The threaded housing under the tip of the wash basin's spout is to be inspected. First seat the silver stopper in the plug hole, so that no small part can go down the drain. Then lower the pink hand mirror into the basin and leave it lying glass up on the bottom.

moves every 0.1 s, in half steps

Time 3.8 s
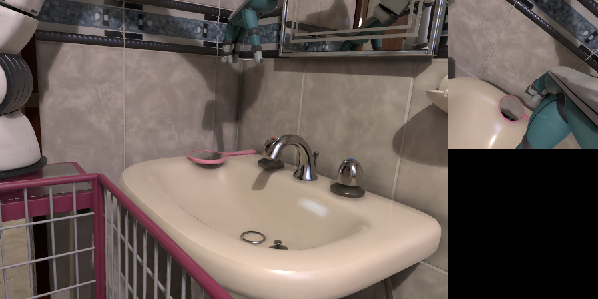C512 R507495445500600500444500583096t515488623i521606624m504606625r487607622e437413409

R498498496
hold
Ri501500500r500489501
Ri502500500m501500500r500458494
Rm502500500r502436467
Rm502500500r503447447
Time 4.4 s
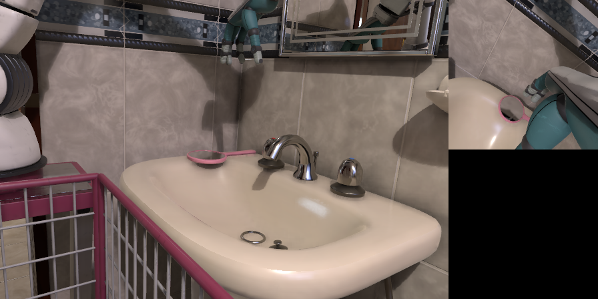C512 R507495445500600500444500583096t515488623i523605624m505606625r488565615e437413409

Ri501500500r502475456
Rr501496477
Rr500499493
Rt500501500i500499500m500499500r500500495
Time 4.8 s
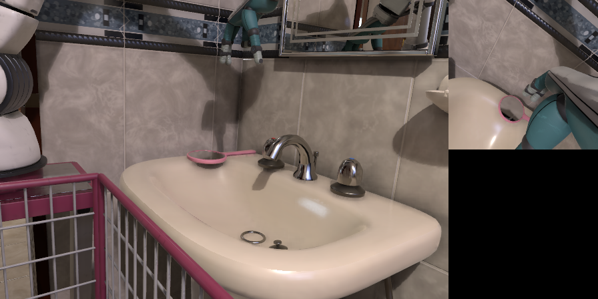C512 R507495445500600500444500583096t515488623i524605624m506606625r490539570e437413409

R502508490500504500500t500512501i500485501m500488500
R505528481499510498500
R510552466497518499500t500514501i500487500m500488500
R511570454497526497500t500512500i500489500m500488500
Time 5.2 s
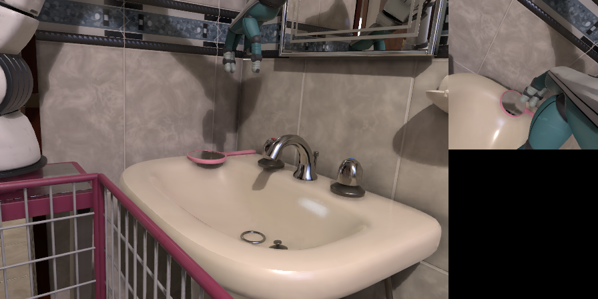C512 R508501442500600499450501587077t515500624i524590625m506595625r490540566e438413408

R515582446496530495500t500513500i500488500m500488500
R515588442496532495500t500513500i500488500m500488500
R515588442496532495500t500512500i500488500m500488500
R515590442498532494500t500510500i500495500m500488500
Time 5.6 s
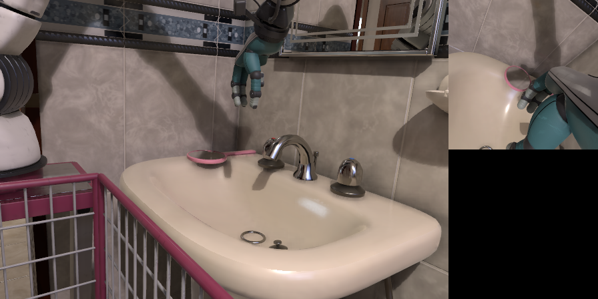C512 R512519431502600495470505595048t515515624i524576625m506580625r490540566e442415406

R513590443498532494500t500503500i500495500m500495500
R515588446498532494500t500502500m500496500
R515588448495532493500t500499500i500499500m500499500
R519590453495532493500t500508499i500496500m500495499r500501498
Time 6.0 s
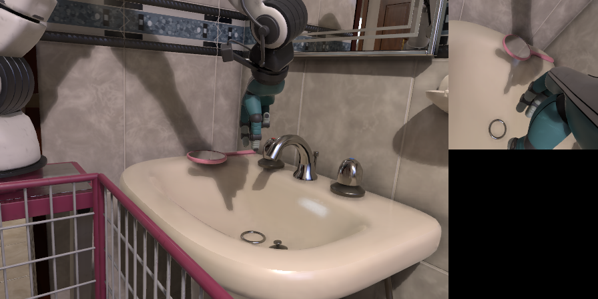C512 R515538420504600493493508599038t515519624i524572625m506573625r490540566e450418403

R523588462497530493500t500501500i500499500m500499500r500501500
R531588474497530493500t501509499i500495499m500496499r500500499
R537584489498528494500t500499500i500502500m500501500r500500501
R542578508498524494500i500502500e558544489
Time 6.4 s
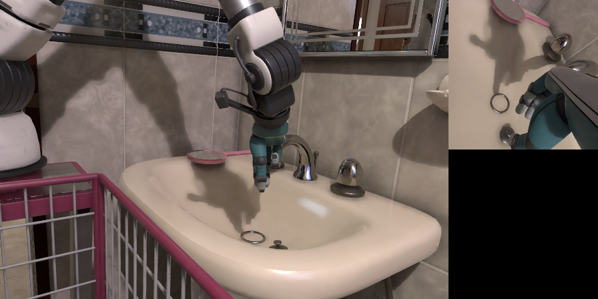C512 R521556415506599489515510598028t516526624i524568625m506569625r490540566e461426401

R547570524500522494500
R548564532500520494500
R542554534500516494500
R535540531500512494500
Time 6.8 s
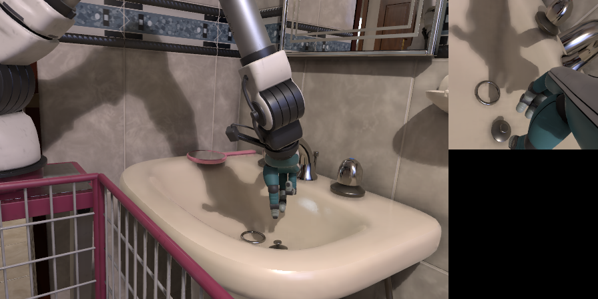C512 R530570420507599487528510595033t515523624i524571625m506571625r490541566e472435401

R522522521
R510506509
hold
hold
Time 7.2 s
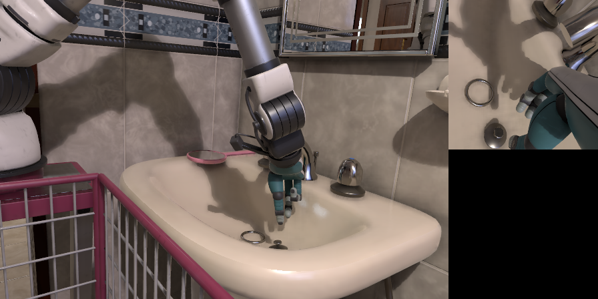C512 R533574423509599487531510594034t515523624i524571625m506571625r490541566e475438401

hold
hold
R501496497
R501494497
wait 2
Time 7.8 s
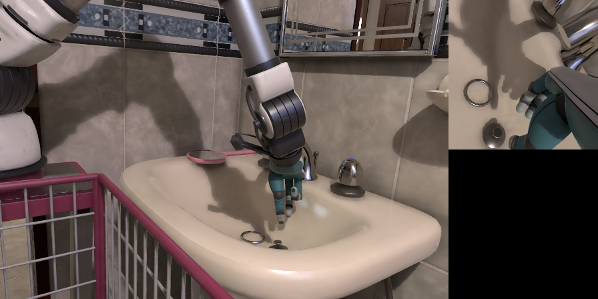C512 R533573423509599487531510594034t515523624i524571625m506571625r490541566e474437401

hold
R495520498502502499500
R490542498503500497500
R492554497502500495500
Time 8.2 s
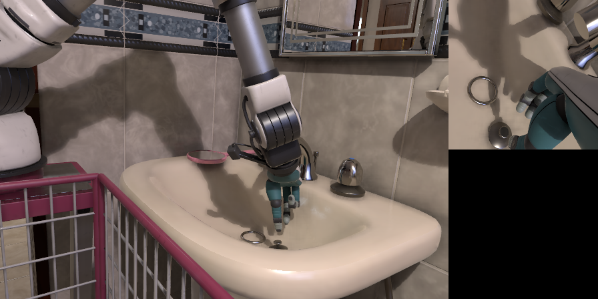C512 R532579423510599488532508595034t515523624i524571625m506571625r490541566e477440399

R496554495502500495500
R498548494
R500538494
R501518497
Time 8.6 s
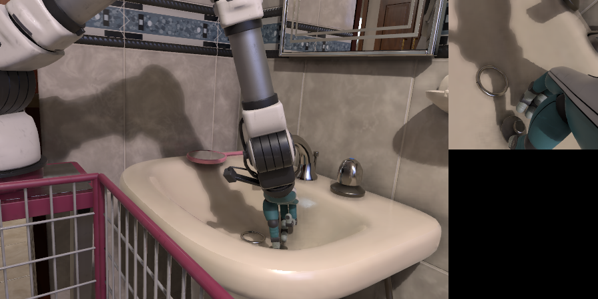C512 R532588423512599488532507594034t515523624i524571625m506571625r490541566e482447395

R501504497
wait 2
Rt500504500i500496500m500496500
hold
Ri500496500m500496500
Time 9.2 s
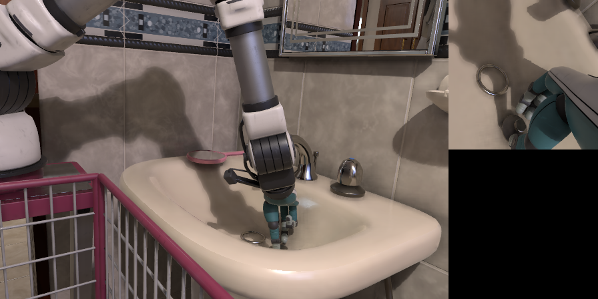C512 R532589423512599488532507594028t515525624i524569625m506568625r490541566e483448395

Rt500503500i500495500m500496500
Rt500503500m500496500
Ri500495500m500496500
Rt500503500i500495500m500496500
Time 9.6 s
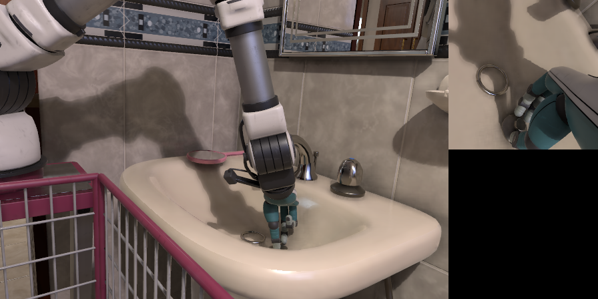C512 R532589423512599488532507594020t515528624i524564625m506564625r490541566e483448395

Rt500503500i500495500m500496500
Rt500504500i500495500m500496500
Rt500499500i500495500m500495500
Ri500495500m500495500
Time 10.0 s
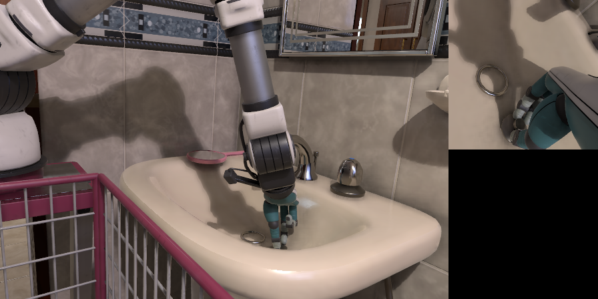C512 R532588423512599489532507595015t515529625i524558626m506561625r490541566e483448395

Ri500494500m500495500
Ri500494500m500495500
Ri500499500m500494500
Rm500494499
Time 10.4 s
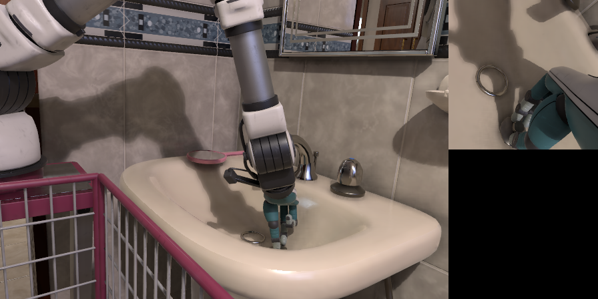C512 R532588423512599489532507595014t515526625i524554626m506556626r490541566e483448395

Rt500504499i499497499m500498499
Rt500509499i499494499m500497498r500500499
Rt500514497i499492497m500496497r500500497
Rt501515496i498492497m500495497
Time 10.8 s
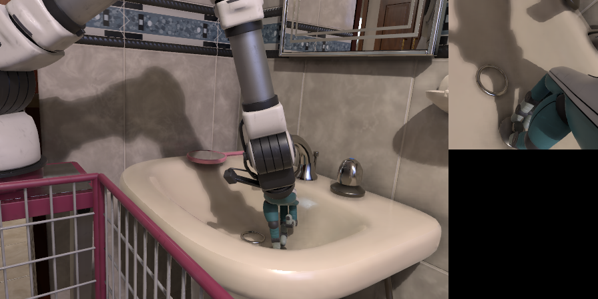C512 R532588423512599489532507595012t515526625i524552626m506554625r490541565e483448395

Rr500500497
Rt502514497i497491497m500497499r500500497
hold
Rr500500497
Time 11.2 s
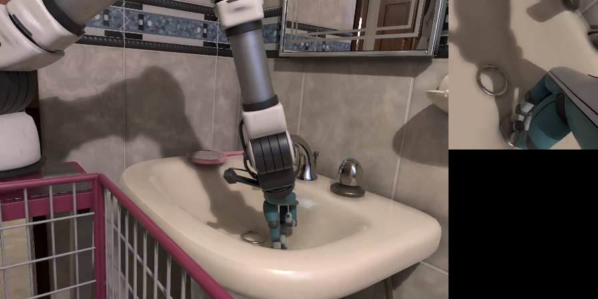C512 R532588423512599489532507594009t514528624i524553626m506552624r490541561e483448395

hold
Rt503514496r500501497
R499492503
R493476509503500503500
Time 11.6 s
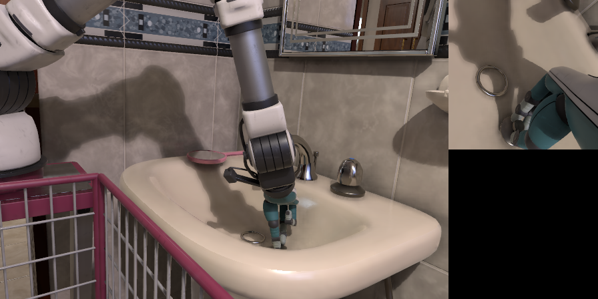C512 R532588423512599489532507595009t514529624i524553626m506552624r490542558e483447395

R486468523506500504500t503511497r500501498
R475474539508500508500t503509498i498491497m500499500
R470486553509500511500
R466494559512500512500
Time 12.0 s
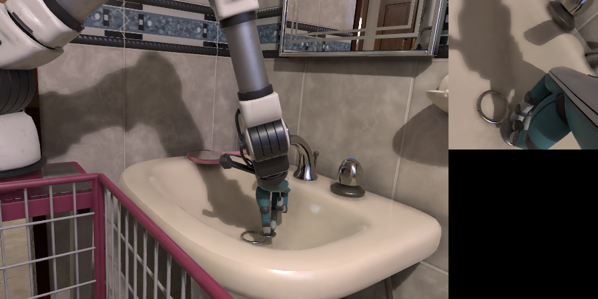C512 R527584432505600494532504595009t515528624i525553627m506552624r490542556e480444398

R468502554511500511500r500501500
R471512545510500509500e512516504
R480514530507500506500
hold
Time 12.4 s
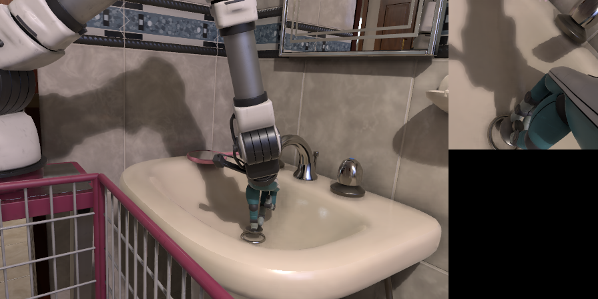C512 R522586441500600500532500595009t515528625i525553627m506552624r490543556e482446400

hold
hold
R500510500
R502522499
R500526500t504510498i497490496
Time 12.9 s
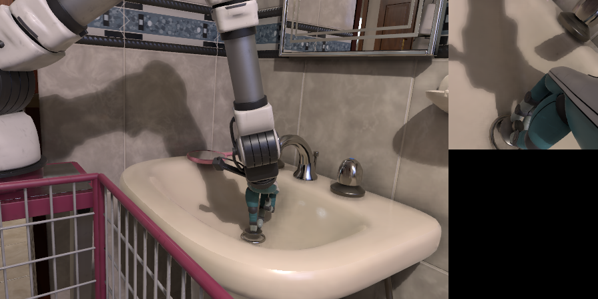C512 R522588441500600500532500595009t515528625i525553627m506552624r490543556e484448400

R499520498
R499512498
hold
Rt503513497
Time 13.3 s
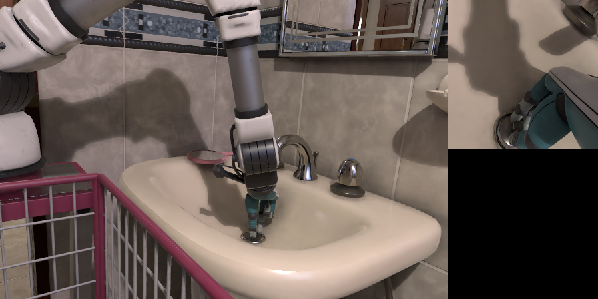C512 R522591441500600500532500595009t516527625i525552626m506551624r490543556e485451400

Rm500499499
Rt503511497i497493497
Rt501504499i499498499m500499500
R501500497t500499500i500501500m500502500
R501498497t500496500i500503500m500504500
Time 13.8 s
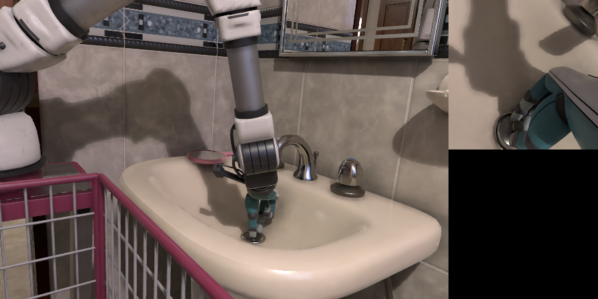C512 R522591441500600500532500595012t515526625i525553626m506551624r490543556e485451400

Rt500495500i500506500m500506500
R498496496t500485499i500521499m500520501r500498504
Rt500477500i501534499m500529502r500499505
R499494498t500473500i500532500m500533502r500499505
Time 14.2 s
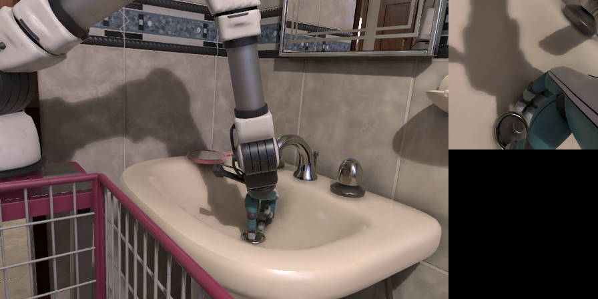C512 R522591441500600500532500595051t515508625i525577626m507572624r490542560e485451400

R499490498t500475498i498534498m500533501r500499505
R495478498i499526499m499535501r500499504
R484464494i498524496m499537497r500499504
R462450492m499532495
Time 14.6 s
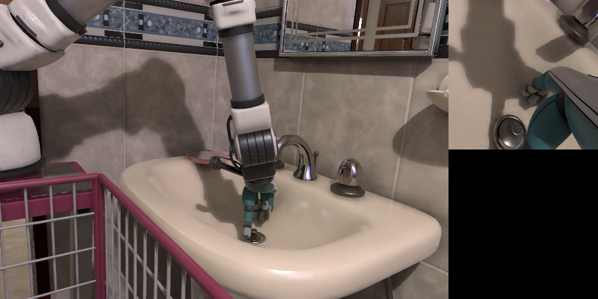C512 R520586440500600500532500595096t515488623i524607624m507609625r490541565e482447399

R442442490500498500500t500499500i499502500m498521494e451444492
R429436497500494500500i500498501m499500500e446438494
R428436508500490500500i501496501m500488503e441440505
R431432533500478500500i501498501m501486504e439442521
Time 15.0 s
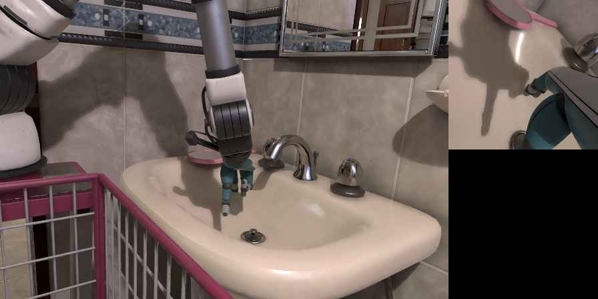C512 R506573441501600500527500596096t515487623i524606624m506613624r490541566e471434399

R441432550501468502500m501491502e444450532
R448432563499464503500e445456540
R454436567499462503500
R461440568501460502500
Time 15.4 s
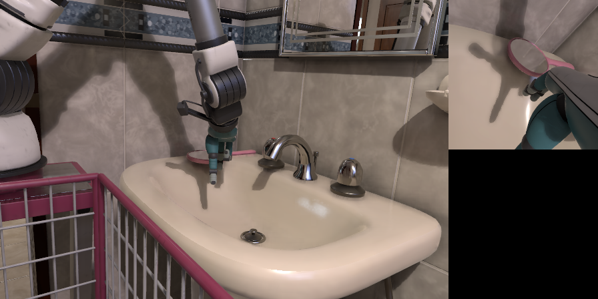C512 R496560454501600500500500600096t515488623i524606624m506607625r490541566e459425406

R467448566501462502500
R477456564500462500500
R484462567500462500500
R493468566503464501500
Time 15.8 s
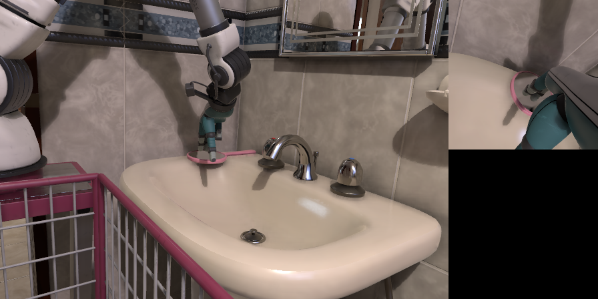C512 R491551468501600500474500596096t515488623i524606624m506607625r490541566e454422414

R496474564503464501500
R501478565503464501500
R503480566500462500500
R506482562500464500500
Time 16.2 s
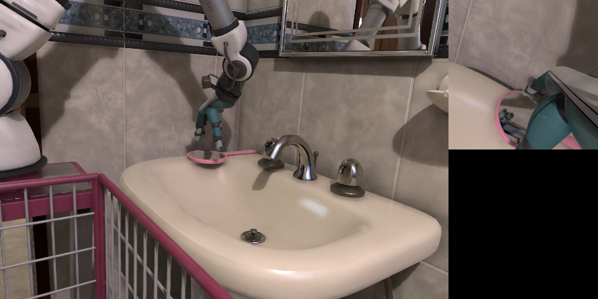C512 R491547482500600500450500586096t515488623i524606624m506607625r490541566e456424422

R506482562502466499500
R505486550503472501500
R502488536503480501500
R501492517500490500500
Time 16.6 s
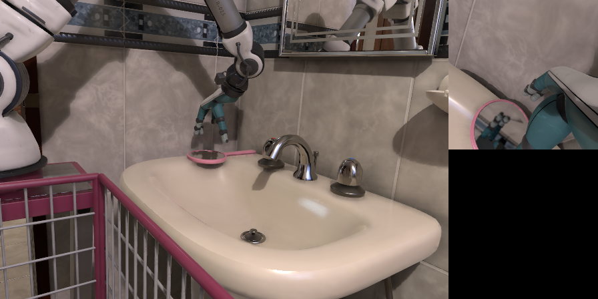C512 R492545492500600501435499576096t515488623i524606624m506607625r490541566e459428428

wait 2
R499496498
hold
Rt500497499i499504498m500501499r500500501
Rt499489495i499512494m499508496r500501515
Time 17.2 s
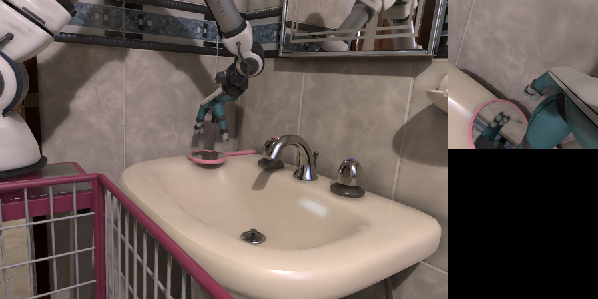C512 R492545492500600501435499576096t515486623i524607624m506607625r490541567e459429429

Rt498482489i498519488m499515490r498525542
Rt502480486i498520486m498516489r497561547
Rt501486488i498515487m498515488r495588522
Rt502492493m499511492r500569498
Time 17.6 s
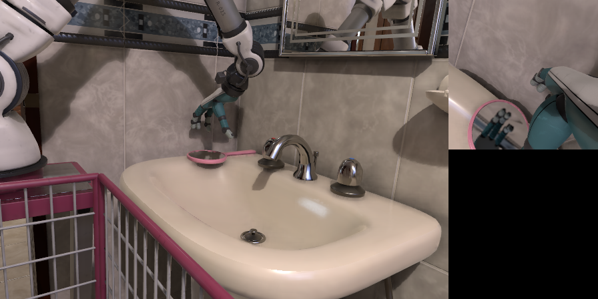C512 R492545492500600501435499576096t516465608i521628610m504626612r486610615e459429429

Rt498497497i500504496
Rm500503498r502510494
R499500498t499504503i500494505m500494504r501497504
R497514497503500501500t501505504i500494505m500494505r500496504
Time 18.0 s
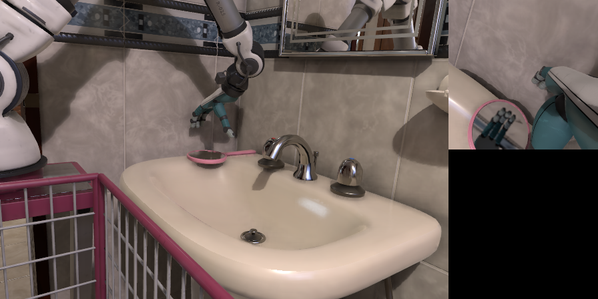C512 R492546492500600501435499576096t514465608i521627610m504628611r488628607e459429429

R493530499t501504504i500494505r500495504
R491544499503500501500t500503503i500497502m500497502r500497502
R490552498t500503502m500498501
R494550496503500501500t500501500i500498501
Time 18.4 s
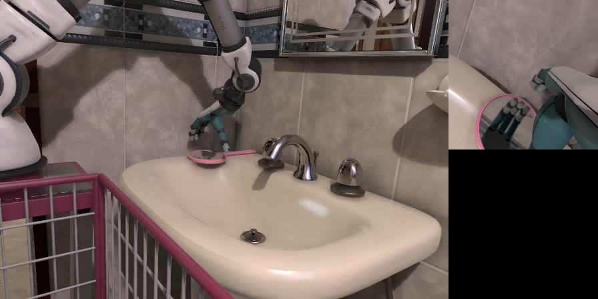C512 R491555492499600502435498576096t515470612i521623613m504623614r488624610e464433430

R496542495t500502501i500497502m500498501
R500534496t500501501i500501500m500501500
R500526496i500499500m500499500
R500514496i500501499m500501500
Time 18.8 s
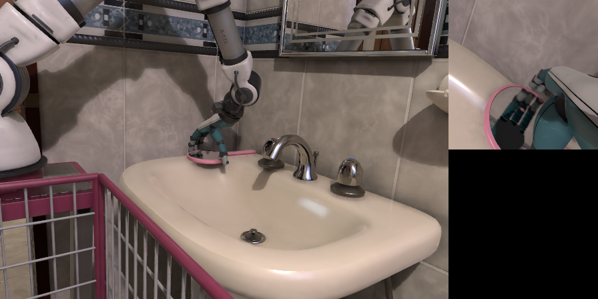C512 R491563492498600503435497576096t515471613i521622614m504623614r488624611e468437431

hold
Ri500501500
hold
Rt500504503i500496503m500495504r500495504
Rt500505503i500495504
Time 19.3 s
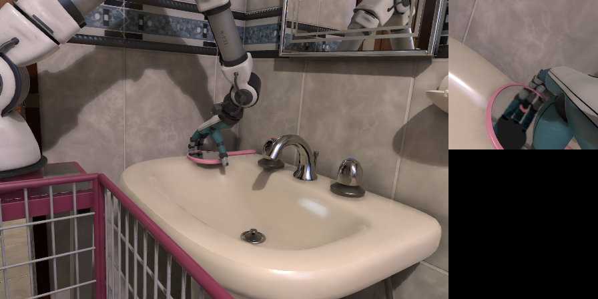C512 R491563492499600503435497576096t515473614i521620615m504621616r488622612e469438431

Ri500495504m500494504r500495504
Ri500495503m500494503r500494504
Ri500494504m500494504r500494504
Rt500501501i500499501m500495503r500494503
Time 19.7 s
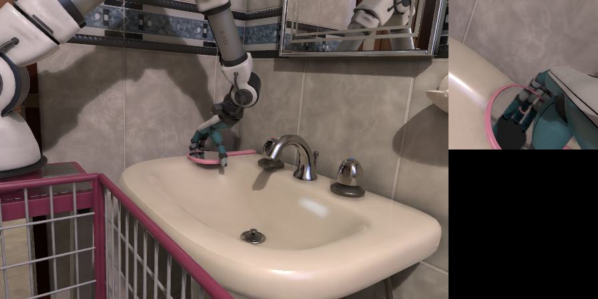C512 R491563492499600503435497576096t515477616i521615619m504614621r488614618e469438431

Rt500503502m500495503r500494503
Rt500504502i500501499m500495503r500495503
Rt500504502m500495503r500496503
Rt500504502m500501499r500496502
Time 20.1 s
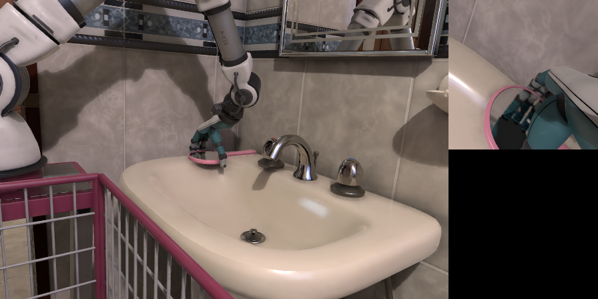C512 R491563492499600503435497576096t515481619i521616618m504610624r488609621e469438431

Rt500503502r500494501
Rt500504503r500496501
Rt500504503r499500500
Rt500505503r500501500
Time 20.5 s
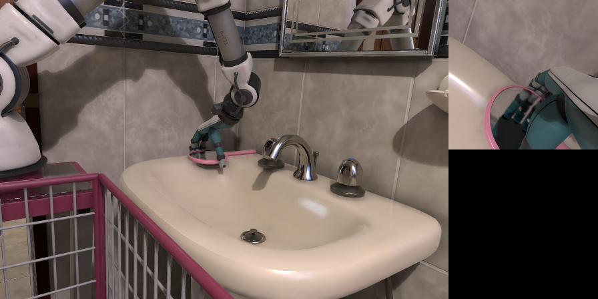C512 R491563492499600503435497576096t515483621i521616618m504612622r487608621e469438431

Rt500508502i500495502m500498501r500499500
Rt500516503i500491503m500495501r500498501
Rt500523504i500488504m500492502r500496501
Rt500520503r500495501
Rm500492501
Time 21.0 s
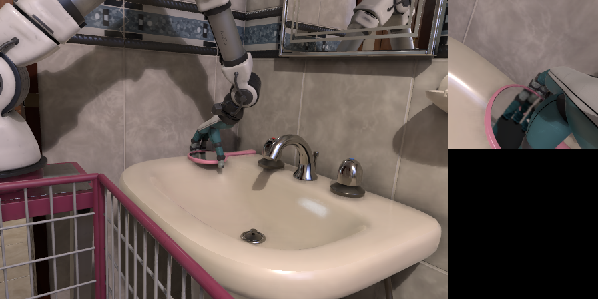C512 R491563492498600503435497576096t515489622i521613619m504611622r487608621e469438431

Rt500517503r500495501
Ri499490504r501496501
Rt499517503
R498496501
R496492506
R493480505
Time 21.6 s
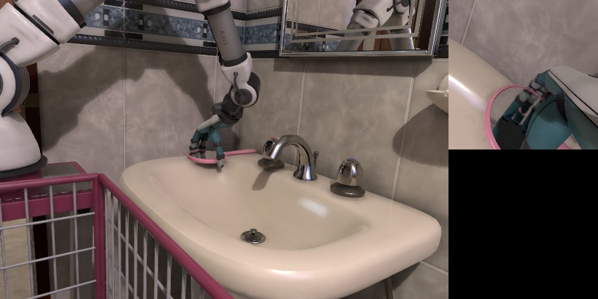C512 R490562493498600503435497576096t515488622i521613620m504611622r487607621e469438431

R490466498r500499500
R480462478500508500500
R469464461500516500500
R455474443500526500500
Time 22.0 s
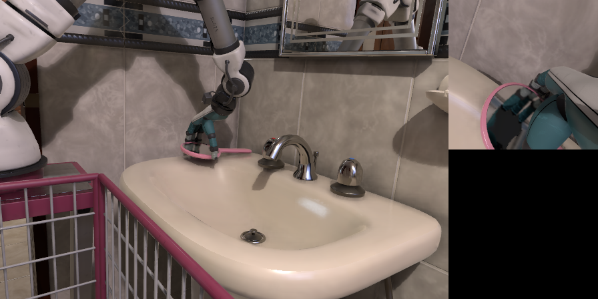C512 R485556488499600503440497580096t514495624i521609621m504607623r487606621e463431427

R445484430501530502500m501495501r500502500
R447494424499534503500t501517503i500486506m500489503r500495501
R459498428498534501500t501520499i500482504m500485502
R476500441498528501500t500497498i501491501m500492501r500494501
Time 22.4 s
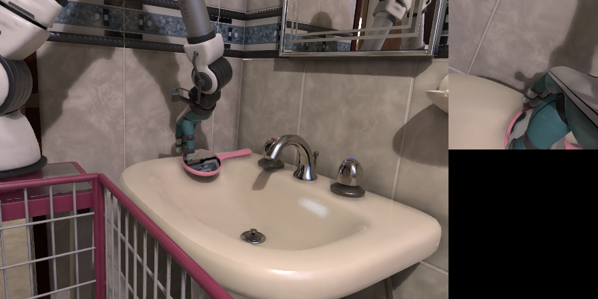C512 R476555473499600503461497592058t515518626i520590628m504593625r487602622e455423417

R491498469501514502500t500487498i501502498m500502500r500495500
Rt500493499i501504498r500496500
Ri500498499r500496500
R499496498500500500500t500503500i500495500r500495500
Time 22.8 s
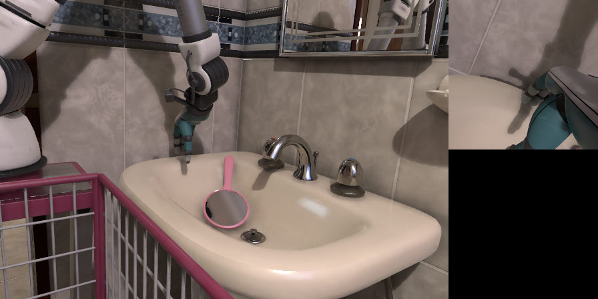C512 R475555471498600503465496593070t515510625i521591625m504598625r488597622e454422415

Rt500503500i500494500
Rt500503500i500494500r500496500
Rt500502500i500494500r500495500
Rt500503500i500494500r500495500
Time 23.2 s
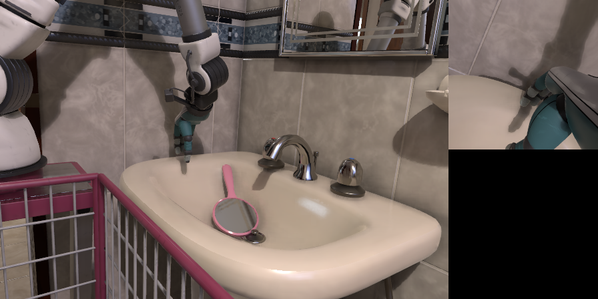C512 R475555471498600503465497594064t515512625i521585625m504598625r488591622e454422415

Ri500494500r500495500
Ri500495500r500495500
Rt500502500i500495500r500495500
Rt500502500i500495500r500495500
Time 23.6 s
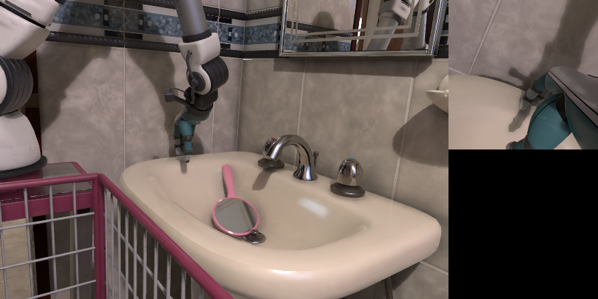C512 R475555471498600503465497594059t515514625i521578625m504598625r488585622e454422415

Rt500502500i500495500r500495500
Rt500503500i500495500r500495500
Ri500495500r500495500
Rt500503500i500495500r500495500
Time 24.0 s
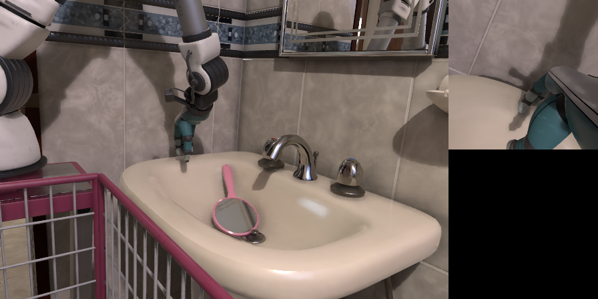C512 R475555471498600503465497594053t515517625i521572625m504598625r488579622e454422415

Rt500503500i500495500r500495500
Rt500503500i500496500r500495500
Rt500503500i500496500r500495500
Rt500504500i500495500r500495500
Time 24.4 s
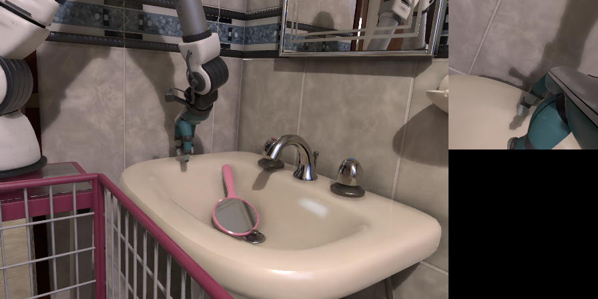C512 R475555471498600503465497594047t515520625i521567625m504598625r488573622e454422415

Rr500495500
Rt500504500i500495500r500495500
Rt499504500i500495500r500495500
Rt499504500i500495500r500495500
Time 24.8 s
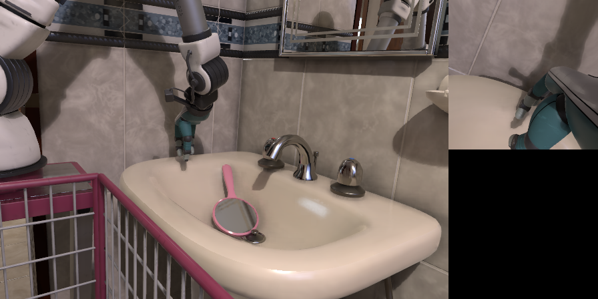C512 R475555471498600503465497594039t515525625i521561625m504598625r488567622e454422415

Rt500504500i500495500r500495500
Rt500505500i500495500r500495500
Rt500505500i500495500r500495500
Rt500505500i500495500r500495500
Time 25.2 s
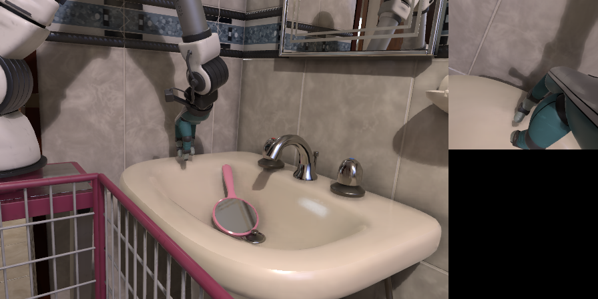C512 R475555471498600503465497594031t515530625i521555626m504598625r488561622e454422415

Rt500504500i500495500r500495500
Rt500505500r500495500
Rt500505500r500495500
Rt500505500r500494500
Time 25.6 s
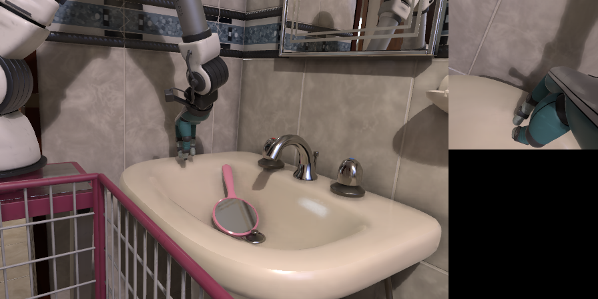C512 R475555471498600503465497594023t515536625i521551626m504598625r488555622e454422415

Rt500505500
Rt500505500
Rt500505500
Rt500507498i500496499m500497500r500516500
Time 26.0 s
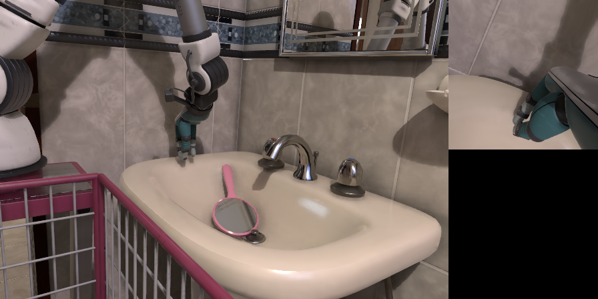C512 R475555471498600503465497594019t515540625i521552626m504598625r488552622e454422415

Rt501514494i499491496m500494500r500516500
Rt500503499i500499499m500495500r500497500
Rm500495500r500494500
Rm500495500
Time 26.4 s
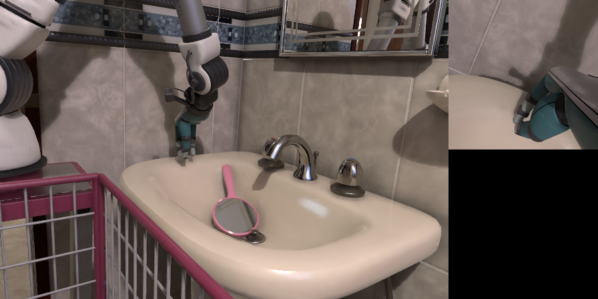C512 R475555471498600503465497594015t514542624i521552626m504592625r487556622e454422415

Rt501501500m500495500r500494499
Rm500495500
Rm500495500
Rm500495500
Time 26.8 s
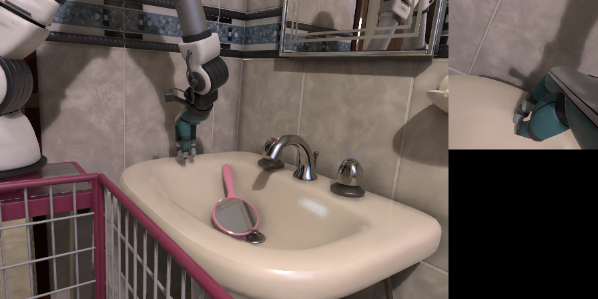C512 R475555471498600503465497594012t514542625i521552626m504585625r487551622e454422415

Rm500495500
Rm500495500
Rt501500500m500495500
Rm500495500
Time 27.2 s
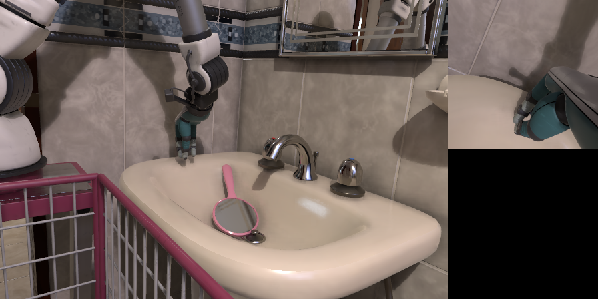C512 R475555471498600503465497594009t514542625i521552626m504579625r487551622e454422415

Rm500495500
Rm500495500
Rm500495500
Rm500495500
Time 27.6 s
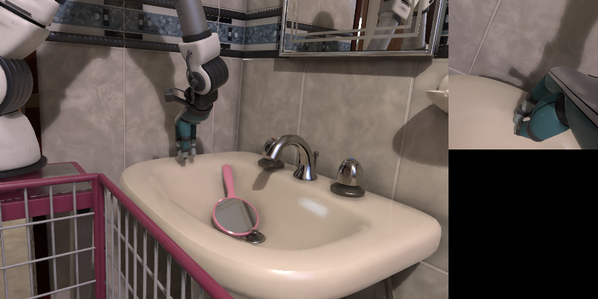C512 R475555471498600503465497594006t515541625i521552626m504573625r487551622e454422415

Rm500495500
Rm500495500
R502500495502502499500t500488500i500508500m500493500r501510500
R511506485505508502500t500476500i500524500m500507500r500521500
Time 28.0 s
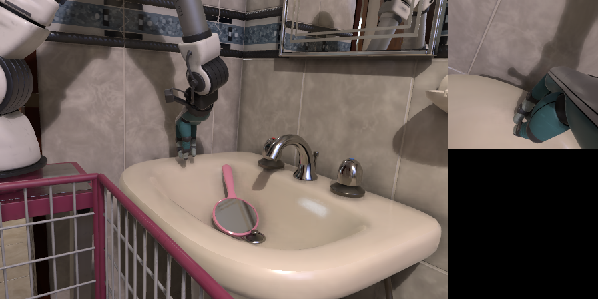C512 R476555471498600504466496594009t515537625i521555625m504566625r488555621e454422414

R520512475509516505500t500466500i500535500m500520500r499534500
R531518465512524508500t500462499i499539500m500529500r500539500
R538522461515528509500t501464497i499536496m500537497r500538498
R539526458515528509500t500468492i500533490m500531493r501531494
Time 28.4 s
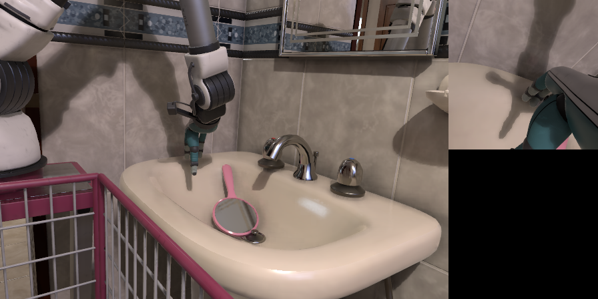C512 R482560465494599513482486597095t515492624i521602624m504602625r487601621e461426408

R539526458515530509500t498480492r500520494
R539526458514530512500t497488493m500511494r500513494
R539524458514528512500t500494496r500507496
R540524460514526512500t502497498
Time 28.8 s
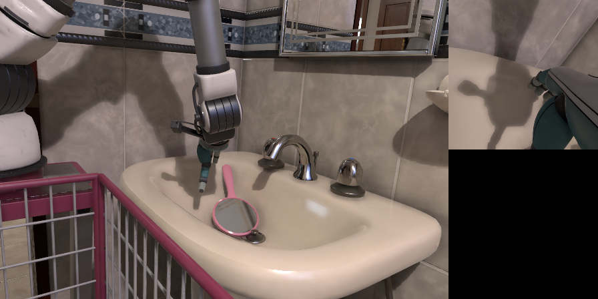C512 R490565457490597524504476597096t514476616i521618616m504618618r487618614e469433399

R542524461514526512500r500502499
R542524465512526512500
R540524466511526515500e534542458
R543524467511524515500
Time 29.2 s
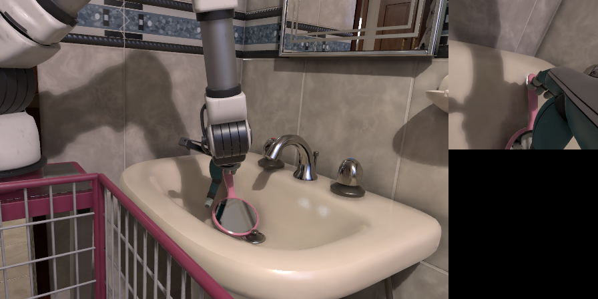C512 R499571451485593534524470592096t515475616i521619616m504619617r487620614e477441391

R543524469510522513500
R543522473510522513500
R543522473510522513500
R540518477509518511500
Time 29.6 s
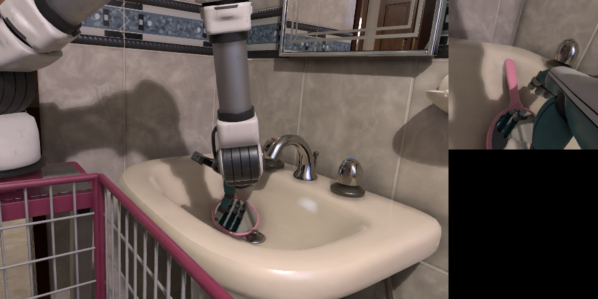C512 R507576446482589543541467585096t515475616i521619616m504619617r487620614e482449385

R531514481506514510500
R517506489
hold
hold
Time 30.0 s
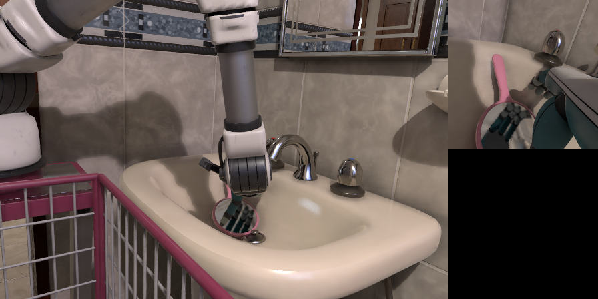C512 R511577444481587545545467583096t515475616i521619616m504619617r487620614e484453383

R498498501500502500500i500499501m500500501r500498501
R497506508500506500500t500504503i500496503m500496503r500496503
R493512514498510501500t500505502i500497501m500499500r500496503
R491518519498510501500t500501501i500497502m500497502
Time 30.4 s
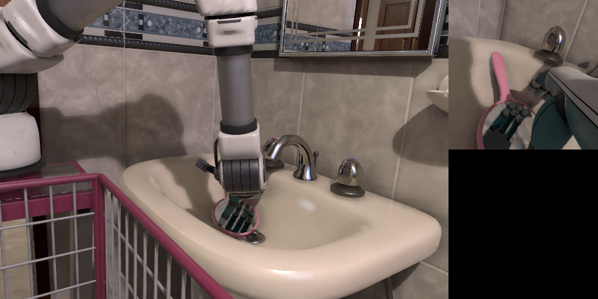C512 R510579447483587545550468581096t515479618i521615618m504617619r487616616e485453383

R491518519498510501500t500502501i500498501m500499500
R492520516498508501500t500505502i499495502m500497501
R493520514498506501500t500498499i500499500m500499501e512518502
R495520513t500501500m500501500
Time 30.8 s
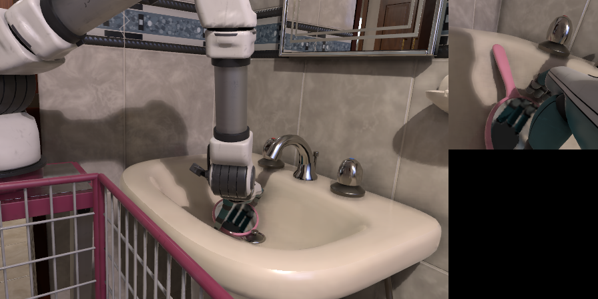C512 R508584450484588545554470579096t515480618i521612620m504615620r487616617e487457384

R498516510t500505502i500498501m500499500
R498508505t500499500i500501500m500500501
Rt500502501m500498501r500498501
Rt500506502i500499500m500497501r499496502
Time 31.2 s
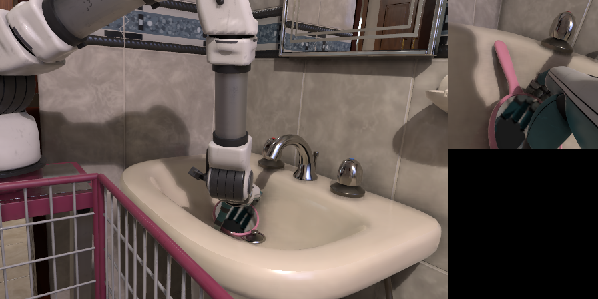C512 R508586451485588545554469578096t515481619i521613619m504614621r488613618e489459384

Ri500496502r499501499
Rt500507502m500497501r499496503
Rt500511503i500494502m500496501r500497502
Rt500516504i500492503m500495502
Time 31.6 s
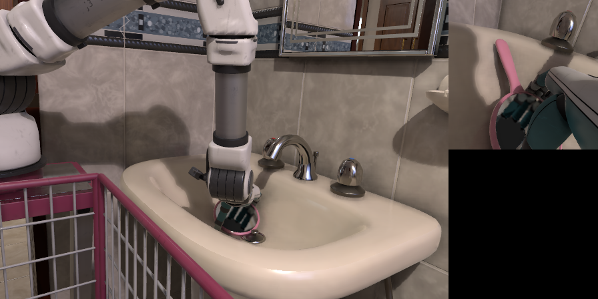C512 R508586451484588545554469579096t516487621i521608622m504611621r488610620e489459385

Ri500493502r500497501
Rt500516503i499493502m500494502r500497501
Rt499516503i499492502m500493502
Rt499517503i499492503
Rt499516503m500493502
R497494499t499517503i500491503m500493502
R494490500
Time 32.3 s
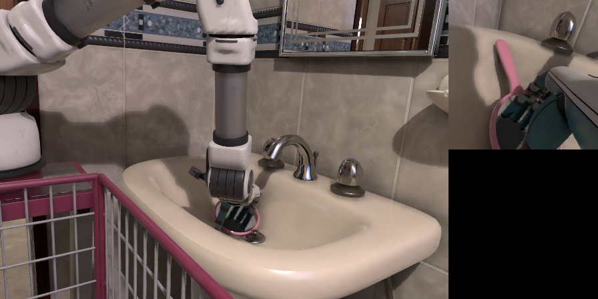C512 R508586452484588545554469579096t515488622i521608622m504610623r487610620e489458385

R490488498500498500500
R486486493497496499500
R482488482492494497500
R479490474490490496500
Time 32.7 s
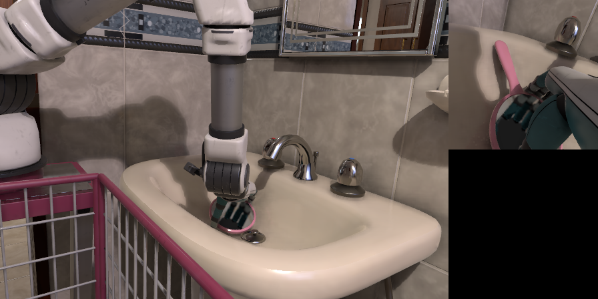C512 R505584449484590541551472581096t515488622i521607622m504610623r487610620e487455385

R480494472488488496500
R481496471488488496500
R485494469485488495500
R489496463485488495500e486478502
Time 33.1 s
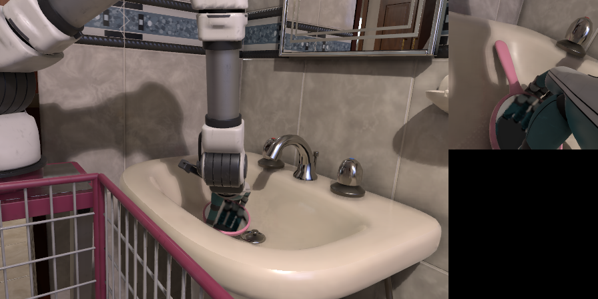C512 R501584443484594531543478588096t515488622i521607622m504610623r487610620e484450387

R495496461482488494500e486480502
R502498458482488494500
R506496456482488494500
R511498454481490497500t498517503i499490503m501492502r501497501
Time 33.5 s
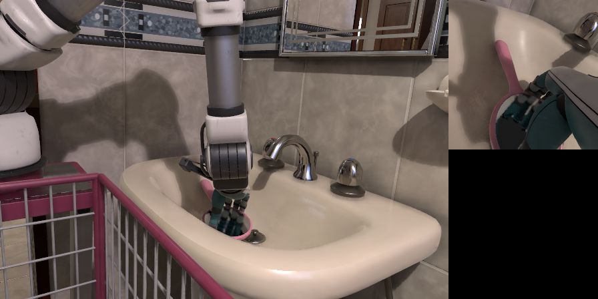C512 R502584434486597518534488593096t515489622i521608622m504611623r487610620e481446388

R514498455481490495500
R517498456481490495500
R521498457481492495500
R526500459481494495500
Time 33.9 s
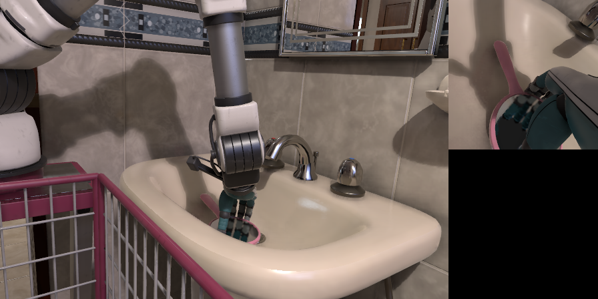C512 R506584425488599503529500596096t514488622i521607623m504610623r488610620e479443391

R532500463482496492500
R537500465484498492500
R537500469486500493500
R531500476487500495500t500518503m500493501
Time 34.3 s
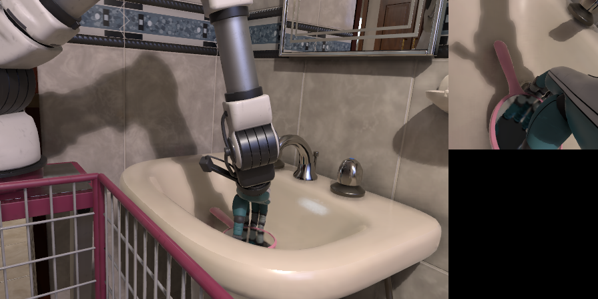C512 R514585418493599492527509596096t515488622i521607623m504610623r488610620e479443394

R518498486
hold
hold
hold
R499504498
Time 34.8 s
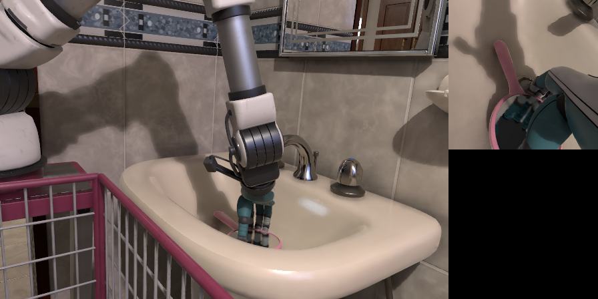C512 R515585417494599490528512595096t515488623i521607623m504610623r488610620e479443395

R498510496
R498514496
R498512496500500500500
hold
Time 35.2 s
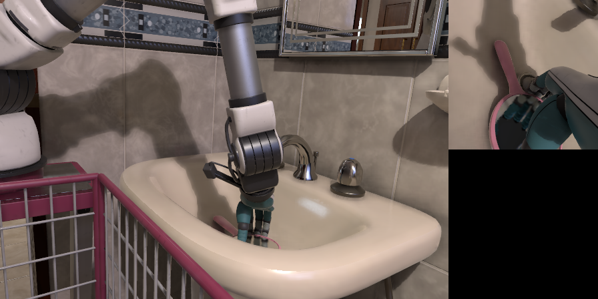C512 R515589417494599489527512595096t515488623i521607623m504610623r488610620e481445394

hold
hold
R499500498
R499504498
hold
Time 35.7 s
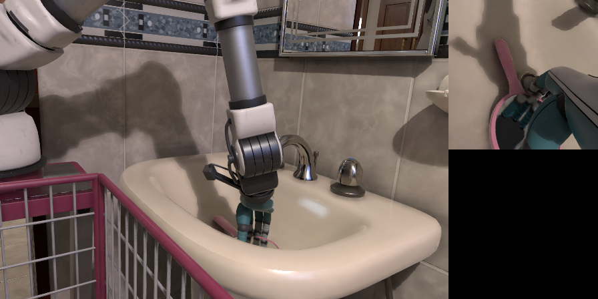C512 R515589417494599490527512595096t515488623i521607623m504610623r488610620e481446394

hold
R499500498t500513502i499492502m500495501
Rt500504501i500497501m500498500r500499500
Rt500499500i500501499m500501499r500501499
Rt500497499i500503498m500503498r500503498
Rt500495499i500505497m500505497r500505497
Rt500486493i500515490m500512491r500509494
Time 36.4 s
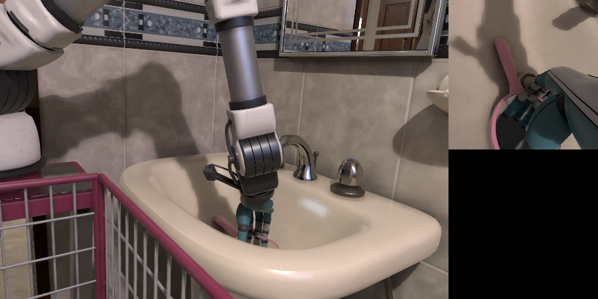C512 R515589417494599489527512595096t515486622i521610621m504613621r487613618e481446394

Rt501483490i500512493m500510493r500508495
Rt502484489i500505497m500504498r500503498
Rt499492492i500497503m500497503
Rt499501500i500496503
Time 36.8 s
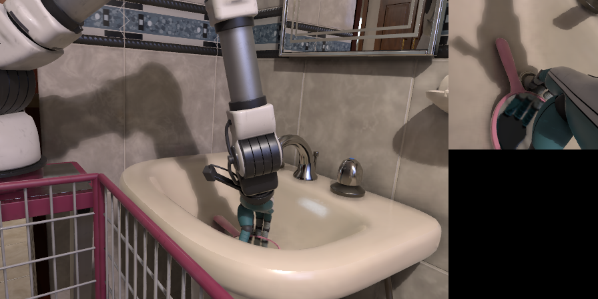C512 R515590417494599489527512595096t516468611i521620615m504621617r487619614e481446394

Rt499506504
hold
Rt500503502
Rt500502501
Rt501502501
hold
R500498500
hold
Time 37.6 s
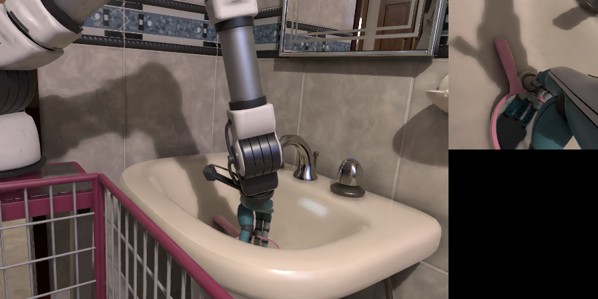C512 R515590417494599489527512595096t515476616i521618617m504618618r487618615e481446394

R501494502
R500476500
R499458498
R496440495
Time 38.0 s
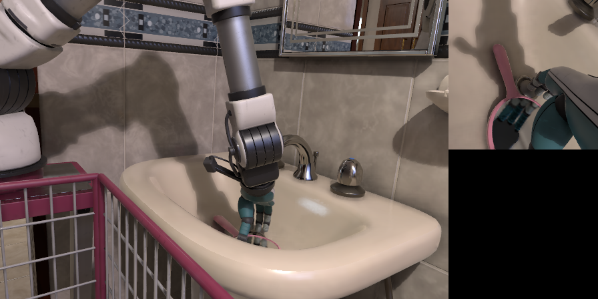C512 R515584417494599490528512595096t516476616i521618617m504618618r487618615e479443395

R493428494502500499500
R484414487507500495500
R476402479510500494500
R473402477511500495500
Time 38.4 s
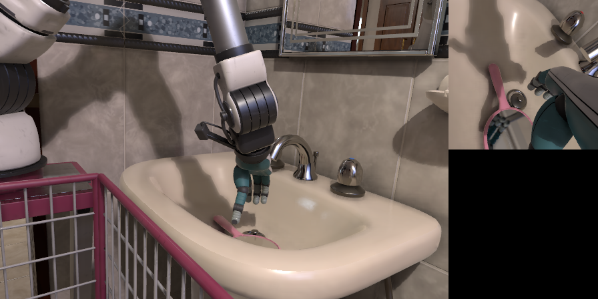C512 R512566415498600494528506596096t516476616i521618617m504618618r487618615e467431395

R474404478511500495500
R477424481509500496500
R483444485506500498500
R491472493504500500500
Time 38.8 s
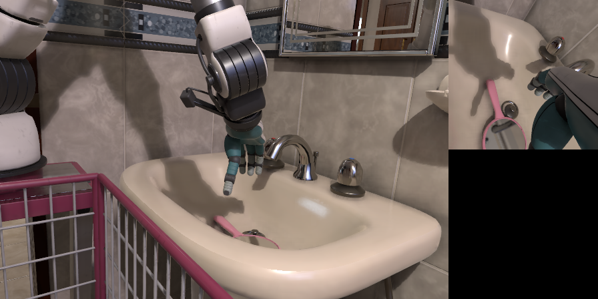C512 R508552412500600499528501596096t516476616i521618617m504618618r487618615e454421394

R498488496
hold
hold
hold
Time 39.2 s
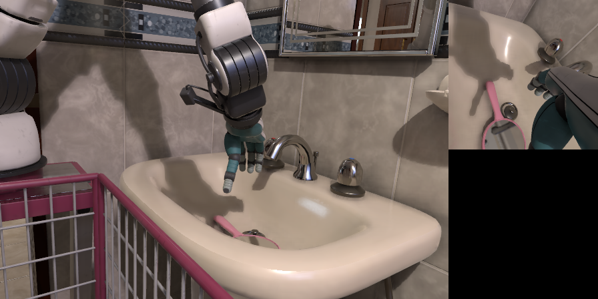C512 R508552412500600500528500596096t516476616i521618617m504618618r487618615e453421394

hold
hold
hold
hold
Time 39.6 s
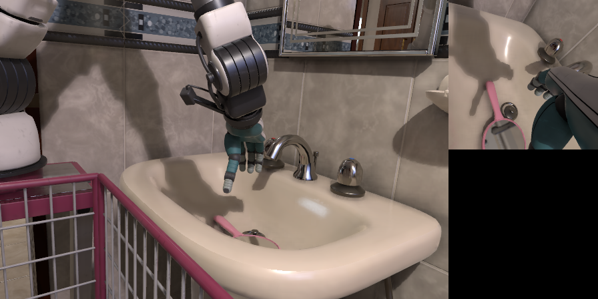C512 R508552412500600500528500596096t516476616i521618617m504618618r487618615e453421394

hold
hold
hold
hold
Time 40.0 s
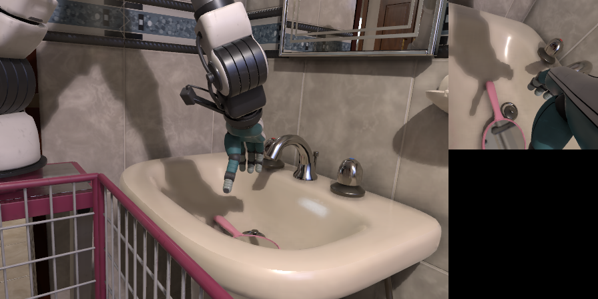C512 R508552412500600500528500596096t516476616i521618617m504618618r487618615e453421394

done
